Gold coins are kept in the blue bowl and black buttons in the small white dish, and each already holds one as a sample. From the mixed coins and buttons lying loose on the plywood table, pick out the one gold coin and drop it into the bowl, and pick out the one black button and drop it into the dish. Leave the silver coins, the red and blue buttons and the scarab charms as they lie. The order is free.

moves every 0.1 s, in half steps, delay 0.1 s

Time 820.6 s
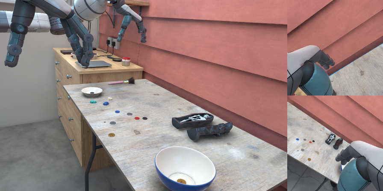C520 R450524363499600500586501550119t521486652i530630654m506630655e370546291 L488525530501600500413501450119t522514652i530370654m506370654e376515578

hold
Li499500500m500502500
Li497500500m500524498
Li495500500m500553482
Li494500499m502565454
Li495500499m503546450
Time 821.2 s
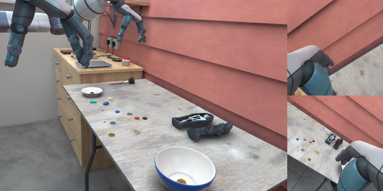C520 R450524363499600500586501550119t521486652i530630654m506630655e370546291 L488525531501600500413501450101t522514652i526371653m506413643e376515578

Li497498499m502519465
hold
Lm500502492
Li500501500m500500494
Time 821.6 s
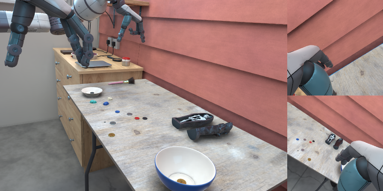C520 R450524363499600500586501550119t521486652i530630654m506630655e370546291 L488525530501600500413501450085t522514652i522371653m508445598e376515578

L505504487500506500500t500497501i500505501m500500496
L511512467500516500500t500493501i500507501
L516522444500528500500t500490501i500509501
L521528429500534500500t500490500i500510500
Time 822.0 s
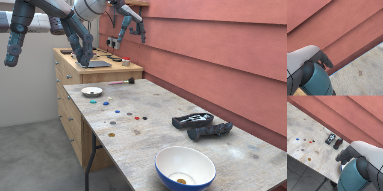C520 R450524363500600500586501550119t521486652i530630654m506630655e370546291 L489526526501600500410501456076t522508653i522378654m508446593e378517577

L522534421500538500500t499490500i499510500
L524536419500540500500t499490500i499510500e520522476
L522540423500540500500t500489500i500510499e520522476
L522540423498540500500t501491499i501510494e519524474
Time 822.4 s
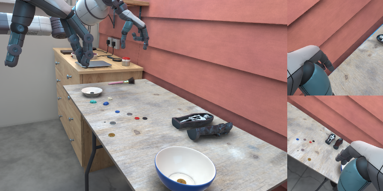C520 R450524363499600500586501550119t521486652i530630654m506630655e370546291 L493533511500600501402500482056t521495653i521391654m508446593e382521571

L522544425498540498500t501490493i502510488e521530472
L522546425498540498500t502489485i502509484e521532470
L521550427498540500500t502490483i502508488e521532468
L520548425498540500500t502494487i502508493
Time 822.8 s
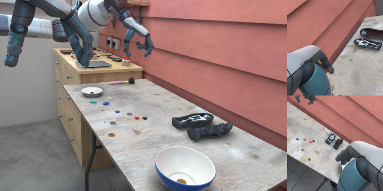C520 R450524363499600500586501550119t521486652i530630654m506630655e370546291 L498542496500600500400500509033t523480642i524406639m508446593e387526565

L521550427500540498500t500494494i501509498
L521552427500540498500t500492498i501503500
L521554431498540500500t500492499i501503500
L521556431498540500500t500502501i500502499
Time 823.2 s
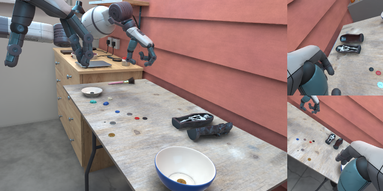C520 R450524363499600500586501550119t521486652i530630654m506630655e370546291 L502552481500600500407500537021t524471633i525414635m508446593e392533556

L519556432498540500500t500498498i501509497m500500497
L519556432500540500500t500499500i500501500m501500500e523524447
L519558432500540500500t500496500m500500501e524516445
L517560434500540500500t500496499i500501500m500501500e523502449
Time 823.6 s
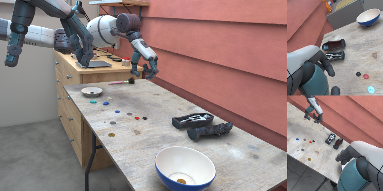C520 R450524363500600499586501550119t521486652i530630654m506630655e370546291 L506563467500600500421500561016t524469633i526419634m509446592e397537545

L517562436498538498500t500499500i500499500m500500501e523490453
L518560438498538498500i500499501e525480449
L514556446498528500500e521480454
L512546459500514500500e515480466
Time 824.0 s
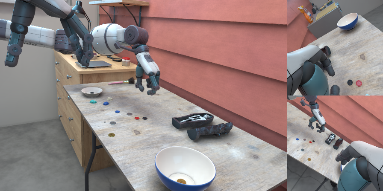C520 R450524363500600499586501550119t521486652i530630654m506630655e370546291 L509576454500600500440500580015t524467633i526417635m509446593e402534535

L508530477e506486485
L503512492
hold
hold
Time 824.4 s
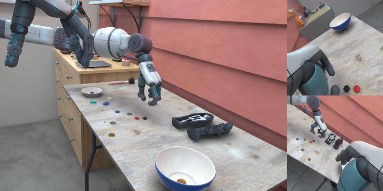C520 R450524363499600500586501550119t521486652i530630654m506630655e370547291 L510581450500600501443499582015t524467633i526417635m509446593e403533532

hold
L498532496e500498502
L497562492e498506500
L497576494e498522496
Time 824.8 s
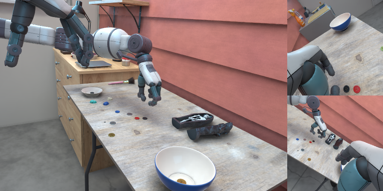C520 R450524363499600500586501550119t521486652i530630654m506630655e370547291 L510583450500600500442500582015t524467633i526417635m509446593e403533533

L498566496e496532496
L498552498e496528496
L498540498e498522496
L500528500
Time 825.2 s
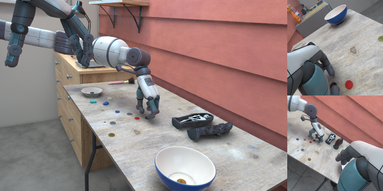C520 R450524363499600500586501550119t521486652i530630654m506630655e370546291 L510596449500600500442500582015t524467633i526417635m509446593e402537532

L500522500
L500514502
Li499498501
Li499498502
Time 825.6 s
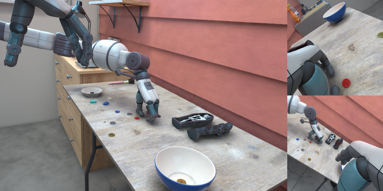C520 R450524363500600500586501550119t521486652i530630654m506630655e370547291 L510599449500600500442500582015t524467633i526418634m509446593e402540531

hold
Lt500500501
L500504504500496500500i499498503
L502488504500486500500i499497503
L509470507502474500500
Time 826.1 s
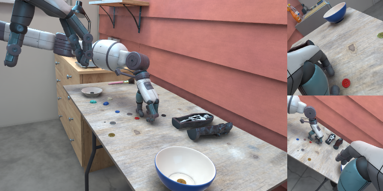C520 R450524363499600500586501550119t521486652i530630654m506630655e370547291 L510599449500600499439501580015t524467634i525416636m509446593e402539533

L515450508502466500500
L519440512502462500500i500501499e503442514
L524442516500460500500e503444510
L528444519500460500500e506446501
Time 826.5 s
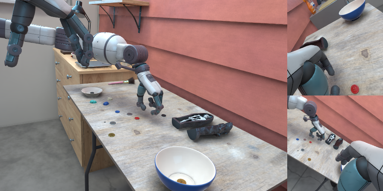C520 R450524363500600500586501550119t521486652i530630654m506630655e370546291 L513588451500600500421500562016t524467634i525416636m509446593e402529535

L533452523500460500500e506454495
L539456524500462498500e507456489
L543464526500462498500
L545478527502462500500
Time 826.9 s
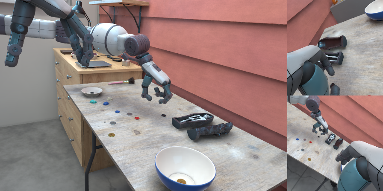C520 R450524363499600500586501550119t521486652i530630654m506630655e370546291 L521579456500600499408500539016t524467634i525416636m509446593e404521533

L547496529502460500500
L543512528502466500500
L532522521502478498500
L517520512502490500500
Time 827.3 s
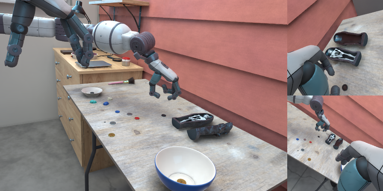C520 R450524363499600500586501550119t521486652i530630654m506630655e370546291 L529580462500600500401500517016t524467634i525416636m509446593e406520527

L506512503
hold
L500500500500500498500
hold
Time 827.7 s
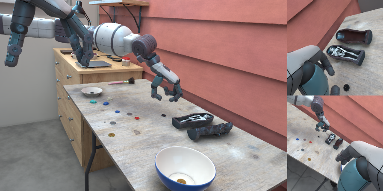C520 R450524363499600500586501550119t521486652i530630654m506630655e370546291 L530581462500600500401500515016t524467634i525416636m509446593e406520525

hold
L501530494
L503558488e504526483
L503574488
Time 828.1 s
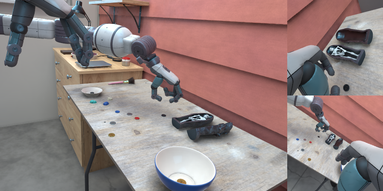C520 R450524363500600500586501550119t521486652i530630654m506630655e370546291 L530587461500600500401500516016t524467634i525416636m509446593e406523524

L503562494e503542486
L502550498e497548490
L500540498e497540492
L500530500
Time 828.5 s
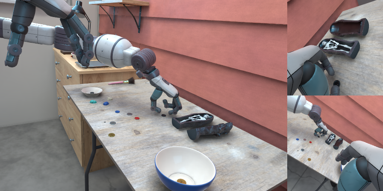C520 R450524363500600500586501550119t521486652i530630654m506630655e370546291 L531597460500600500401500516016t524467634i525416636m509446593e406531522

L500522500
L498512500
Li500500501
hold
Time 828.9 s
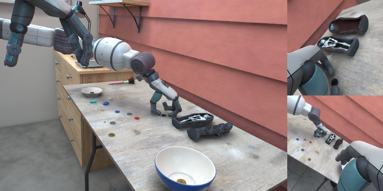C520 R450524363500600500586501550119t521486652i530630654m506630655e370546291 L531599460501600500401501515016t524467634i526416635m509446593e406533522

hold
L500508500t500497500i500503501
L500506500t500495500i500504501
Li500504501
Li500504501
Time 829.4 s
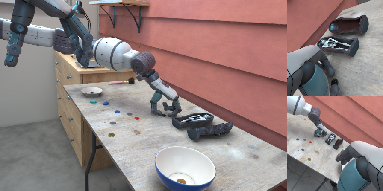C520 R450524363499600500586501550119t521486652i530630654m506630655e370546291 L531599460501600500401501515011t524464634i526419635m509446593e406533522

Li500504501
Lt500499500i500504501
L498506500t500498500i500504501
Lt500497500i500504501
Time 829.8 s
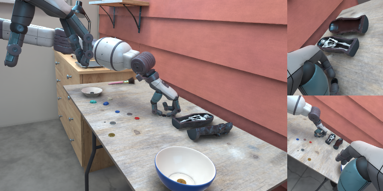C520 R450524363500600500586501550119t521486652i530630654m506630655e370546291 L531599460501600500401501515006t524461634i527424635m509446593e406533522

Lt500496500i501504501
Lt500499499i500501500m500500499
Lt500497497i500503498m500500496
L498506500i500503498
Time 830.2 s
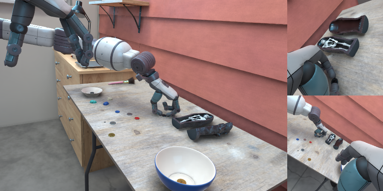C520 R450524363500600500586501550119t521486652i530630654m506630655e370546291 L531599460501600500401501515005t524461634i527425635m509446592e406533522

L498498500t501496498i501504499m500500496
L498490500m500500496
L500480500
L500472500t500496499m500500496
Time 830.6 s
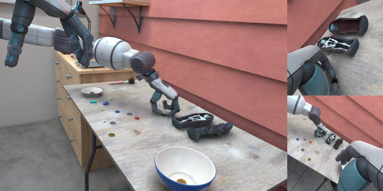C520 R450524363499600500586501550119t521486652i530630654m506630655e370546291 L531598460500600500401500515005t524461633i527425636m509445587e406532522

L500460500
L500452500m500500496
L500464500
L500486500
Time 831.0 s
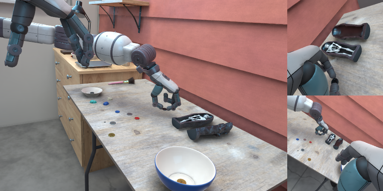C520 R450524363499600500586501550119t521486652i530630654m506630655e370546291 L531589460501600500401501515005t524461633i527425636m509445582e406528523

L500500500
hold
hold
L485494508
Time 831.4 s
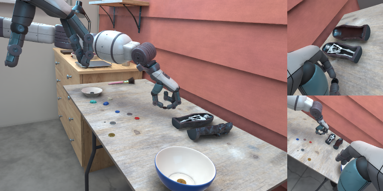C520 R450524363499600500586501550119t521486652i530630654m506630655e370546291 L531589460500600500401500515005t524461633i527425636m509445582e406528523

L470490517e487488550
L451488533500500498500e476484581
L436486541500500496500e468486598
L419488551500500496500e454490615
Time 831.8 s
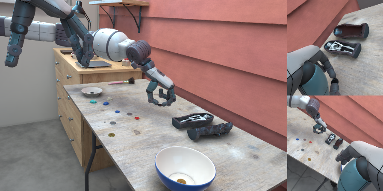C520 R450524363499600500586501550119t521486652i530630654m506630655e370547291 L522587465502600500401502515005t524461633i527425636m509445581e402525537

L407488556500500496500e446492618
L402490561498500496500e440494617
L402490559498500496500e435496609
L402494561498500498500e432498602
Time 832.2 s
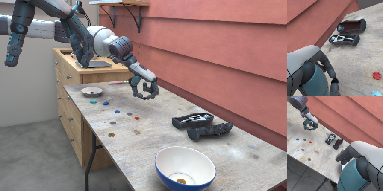C520 R450524363499600500586501550119t521486652i530630654m506630655e370547291 L503585477506600499401506515005t524461633i527425636m509445581e390524561

L402494559500500498500e429496594
L400498561500500498500e425500590
L400498559500500496500e422500585
L400500561e414506583
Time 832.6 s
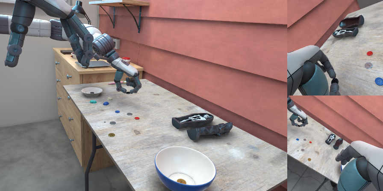C520 R450524363499600500586501550119t521486652i530630654m506630655e370547291 L483584488510600499402510515005t524461633i527425636m509446581e375524579

L402500559500502498500e412504578
L402502561500502496500e407504574
L400508559500500496500e405502570
L400512561
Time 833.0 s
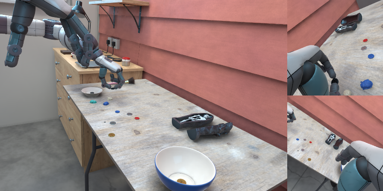C520 R450524363499600500586501550119t521486652i530630654m506630655e370547291 L464584500514599498402514515005t524461633i527425636m509446581e357525594

L405518556498500500500
L424528546
L445536534e440518526
L472536519e469510513
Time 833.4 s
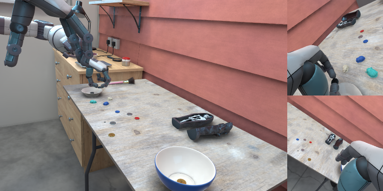C520 R450524363500600500586501550119t521486652i530630654m506630655e370547291 L449588509514599497402515515005t524461633i527425636m509446581e343528602

L487530507
L498518500
L500506500502500500500
hold
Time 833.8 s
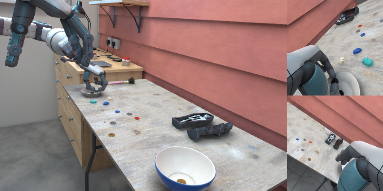C520 R450524363499600500586501550119t521486652i530630654m506630655e370547291 L446593510514599498402514515005t524461633i527425636m509446581e338530604

hold
hold
L500496500t501498500i500502499
L500492500t499500500i500501500
L500488500t500501500i500499500
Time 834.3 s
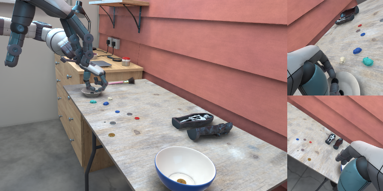C520 R450524363499600500586501550119t521486652i530630654m506630655e370547291 L446593510514599498402514515005t524461634i527425636m509446581e338530604

L500484500
L500470500t500502500i500498500m500500501
L498454500500500502500t500504500i499494500m500500505
L494430499500500504500t500507500i499491500m500500507e502450504
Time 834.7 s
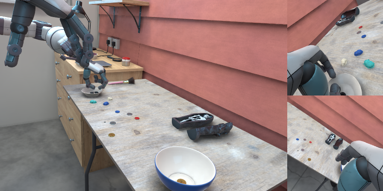C520 R450524363499600500586501550119t521486652i530630654m506630655e370547291 L446588510514599498402514515007t524463634i527424636m509446582e338527604

L488414497501500506500t500509500i498490500m500500507e499436506
L479404496501500506500t500510500i498490500m500500506e496432504
L469406495501500506500t500508500i499492499e492438503
L457412494501500506500t500504500e481444508
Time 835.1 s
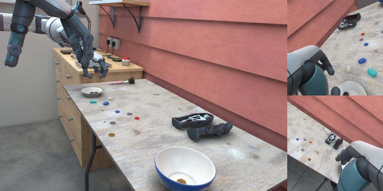C520 R450524363499600500586501550119t521486652i530630654m506630655e370547291 L443571510511599499402511515025t524474634i525411636m509446591e338515605

L449420493501500506500m500500501e479448506
L445438494e473458509
L451456493500500504500
L469476495
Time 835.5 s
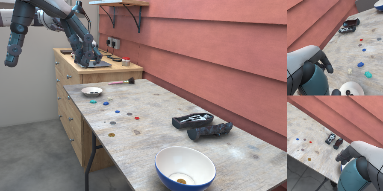C520 R450524363499600500586501550119t521486652i530630654m506630655e370547291 L433557509508600499401508515029t524476634i525408635m509446592e333506607

L488492497
hold
hold
hold
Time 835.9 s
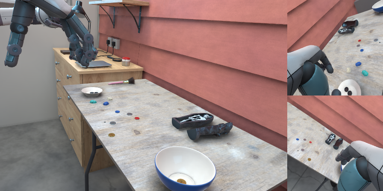C520 R450524363499600500586501550119t521486652i530630654m506630655e370547291 L430555508507600499401507515029t524476634i525408635m509446593e332506607

Rm500499500
Ri497500500m500482500
Ri494500500m500450485
Ri493500499m502434457
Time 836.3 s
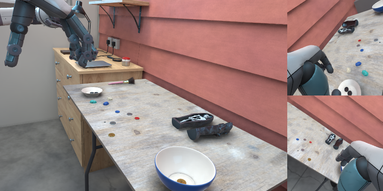C520 R450524363499600500586501550110t521486652i527629654m506605652e370546291 L430555508507600499401507515029t524476634i525408635m509446593e332506607

Rm503449443
Rm503478458
Ri499500500
Rm500499495
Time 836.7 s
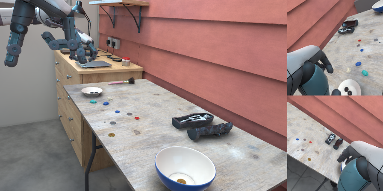C520 R450524363499600500586501550086t521486652i522630653m509555595e370547291 L430555508507600499401507515029t524476634i525408635m509446593e332506607

hold
R505506510t500503501i500490502m500500499
R519518530500502500500t500506502i500487502
R531534551500504500500t500509501i500486501
R543550566500506500500t500511501i500489500
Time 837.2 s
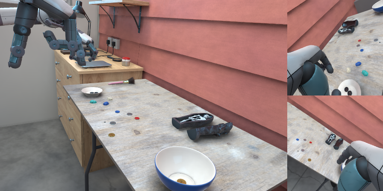C520 R451526365499600500587501550078t522489653i522620655m509555593e371546291 L430555508507600499401507515029t524476634i525408635m509446593e332506607

R546562574500508498500t500510500i500490500
R546570576502508498500t500510500i500490497
R544574572502508498500t499510500i500490491
R543576568502506498500t500509499i502490486e526470503
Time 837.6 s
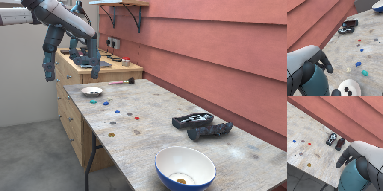C520 R460537379499600499589501545057t522503654i522605654m509555593e377541291 L430555508507600499401507515029t524476634i525408635m509446593e332506607

R541580568502506498500t500509495i502491484e528466503
R539582566502508498500t501509489i502491490
R539584564502508498500t502510484i502491496 L500500500
R539586560502508498500t502509485i500497499
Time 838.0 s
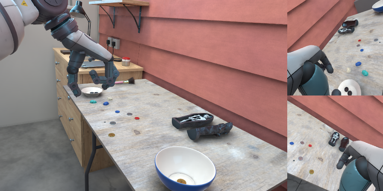C520 R469555394499600499592501540034t522517646i525590636m509555593e386532293 L430555508507600499401507515029t524476634i525408635m509446593e332506607

R536588559502508498500t501509491i500497500
R534590555502506498500t500509496i500498500
R529584549502506498500t500500503i501496499m500500499
R524572538t500495500i500499500m499500500
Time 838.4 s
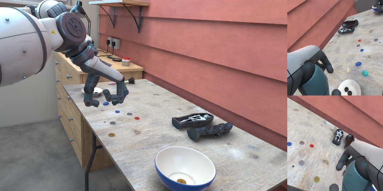C520 R476570404499600499593501536022t524528634i525586635m509555593e394527295 L430555508507600499401507515029t524476634i525408635m509446593e332506607

R515550525t500498499
R507524511t501502497
Rt500503499m501500500
Rt500505500
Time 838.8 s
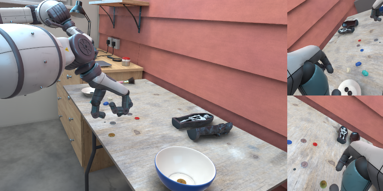C520 R479581409500600500594500534022t524527634i525584635m508555593e400524298 L430555508507600499401507515029t524476634i525408635m509446593e332506607

Rt500504499i500496498m500500499
R500504500t500501500i500501500m499500500
R500530504t500501500i500501500m500500501
R499560508m500500501
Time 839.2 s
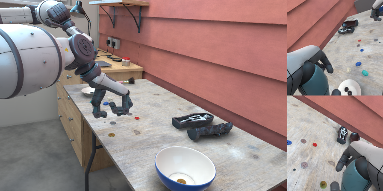C520 R479582409500600500594500534018t524531633i526584635m508555593e400524298 L430555508507600499401507515029t524476634i525408635m509446593e332506607

R499572508
R501566506
R500554502
R500542502
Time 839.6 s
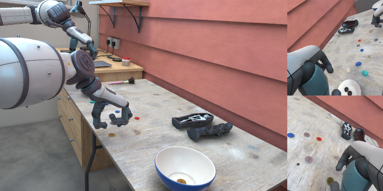C520 R479595411500600500594500534018t524532633i526585635m508554593e403523300 L430555508507600499401507515029t524476634i525408635m509446593e332506607

R500530500
R500522500
hold
R498508500
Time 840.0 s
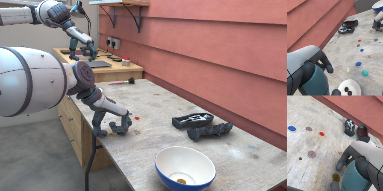C520 R480600411501600500594500534017t524532633i526584634m508554593e404522300 L430555508507600499401507515029t524476634i525408635m509446593e332506607

Ri500500501
hold
Ri499501502
R500510500t500503500i500498501
R500512500t500505500i500496501
R498514500
Ri500496501
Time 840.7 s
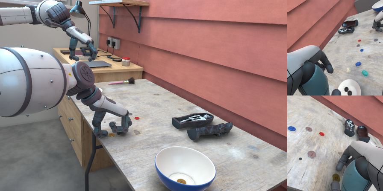C520 R480600411501600500594499534013t524535632i526582634m508554593e404522300 L430555508507600499401507515029t524476634i525408635m509446593e332506607

Ri500497501
Ri500497501
Rt501502501i500497501
R500512498t501503501i500497502
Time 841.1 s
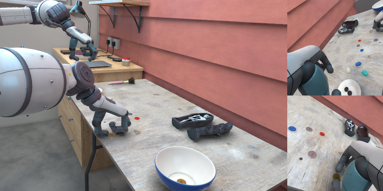C520 R479600411501600500594499534010t523537632i526579634m508554593e404522300 L430555508507600499401507515029t524476634i525408635m509446593e332506607

Ri500497502
Rt500503501i500497502
Rt501500500i500500501m500500499
Rt501502499i500499499m500500496
R500510498
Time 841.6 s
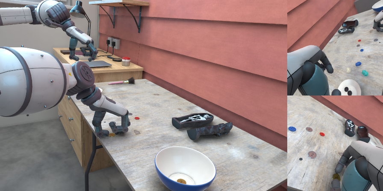C520 R480600411501600500594499534008t524537633i527577634m508555593e404522300 L430555508507600499401507515029t524476634i525408635m509446593e332506607

R500502498t500503500i500497500m500500496
R500492498m500500496
R500484498
R500470500t501504499m500500496
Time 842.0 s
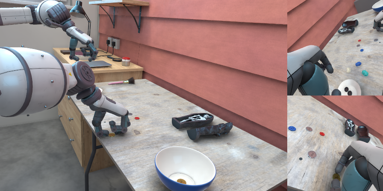C520 R480599411500600500594500534008t524538633i526577635m508555587e403523300 L430555508507600499401507515029t524476634i525408635m509446593e332506607

R498456500m500500496
R500454500t500502499
R500472500t500502499m501500500
hold
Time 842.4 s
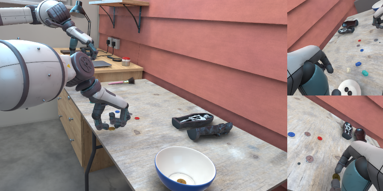C520 R479591411501600500594500534007t524538633i526577635m508555583e402523299 L430555508507600499401507515029t524476634i525408635m509446593e332506607

Rm500500502
hold
R500498498
R507490491e496498496
R516478484502500498500e487502493
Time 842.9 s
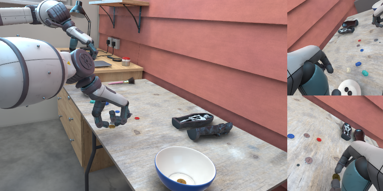C520 R479591411500600500594500534008t524538633i526576635m509555585e402523299 L430555508507600499401507515029t524476634i525408635m509446593e332506607

R531468471503500494500e477508488
R544458459503500492500
R558456444503500490500
R569458432505500487500
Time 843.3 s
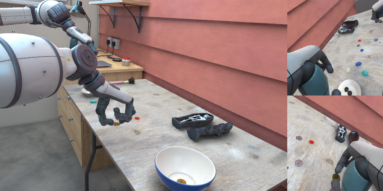C520 R486584404504600502594495535008t524538633i526576635m509555585e397526296 L430555508507600499401507515029t524476634i525408635m509446593e332506607

R577466426505500485500
R578472423505500487500
R580476423505502487500t500503499e481508492
R580480423505502485500e485502494
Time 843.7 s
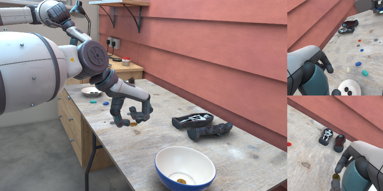C520 R502577390513599505593487534008t524538633i526576635m509555585e391529294 L430555508507600499401507515029t524476634i525408635m509446593e332506607

R578488423505500485500t500504499i500497499m500500499
R580492421505500485500i501496499m500500498
R580500421505500487500m500500497
R580506423505502487500i501496498
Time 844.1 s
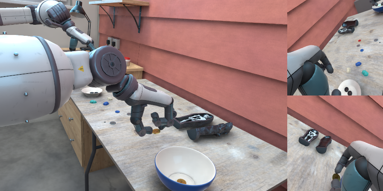C520 R516575376520598508592478534007t524538634i526577635m509555584e390529294 L430555508507600499401507515029t524476634i525408635m509446593e332506607

R579518425503502488500
R573534430503500490500
R555550448501500492500
R533556468e517486506
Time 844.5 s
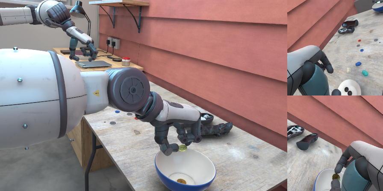C520 R534579359528595511590470533007t524538634i527576635m509555582e394528295 L430555508507600499401507515029t524476634i525408635m509446593e332506607

R513550489
R504536498
R500518500500500500500
R500508500
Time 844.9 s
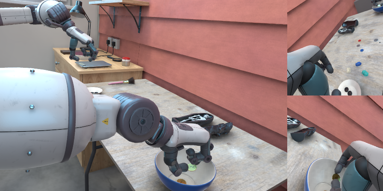C520 R537588357529595510589469533007t524538634i527576635m509555582e395527296 L430555508507600499401507515029t524476634i525408635m509446593e332506607

hold
hold
hold
R500496500t500503499i500498499
R500492500t500501500i500499500
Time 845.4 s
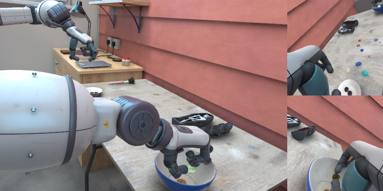C520 R537588357529595511589469533007t524538634i527576635m509555582e396527296 L430555508507600499401507515029t524476634i525408635m509446593e332506607

R500488500t500499500i500501500
R500484500
R500468500498500502500t500498500i500502500
R500446498499500506500t500496500i499505500m500500505
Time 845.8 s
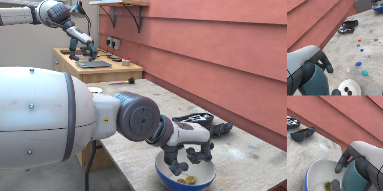C520 R537586357529595510589469533009t523537634i527577635m509555582e395527296 L430555508507600499401507515029t524476634i525408635m509446593e332506607

R495418490497500510500t501493501i499508500m500500507
R488398479495500513500t501491501i499510500m500500507
R476392466493500513500t501491500i499510500m500500506
R467402455494500515500t500494500i499507500e489502495
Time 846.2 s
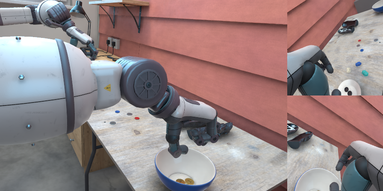C520 R534566353522597508591477534024t524527635i525588635m509554590e394528296 L430555508507600499401507515029t524476634i525408635m509446593e332506607

R462424448495500513500t500497499e481504492
R465448451497500510500m500500501
R477472468t500500499
hold
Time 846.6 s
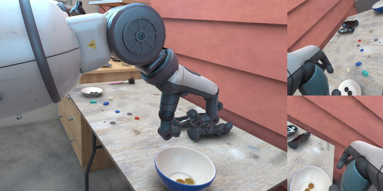C520 R527555344515599506593484534028t524524634i525592635m509554592e391529294 L430555508507600499401507515029t524476634i525408635m509446593e332505607

hold
R502502500
hold
hold
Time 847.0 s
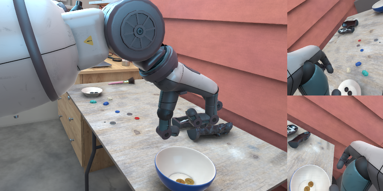C520 R527555344515599506593484534028t524524633i525592635m509554593e391529294 L430555508507600499401507515029t524476634i525408635m509446593e332506607

R500500500
hold
hold
hold
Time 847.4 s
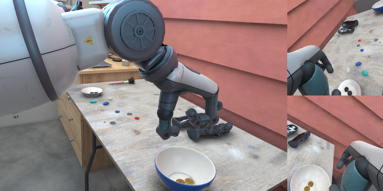C520 R527555344515599506593484534028t524524633i525592635m509554593e391529294 L430555508507600499401507515029t524476634i525408635m509446593e332505607

hold
hold
hold
hold
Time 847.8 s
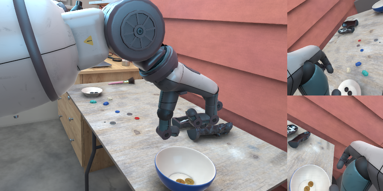C520 R527555344515599506593484534028t524524633i525592635m509554593e391529294 L430555508507600499401507515029t524476634i525408635m509446593e332505607

done
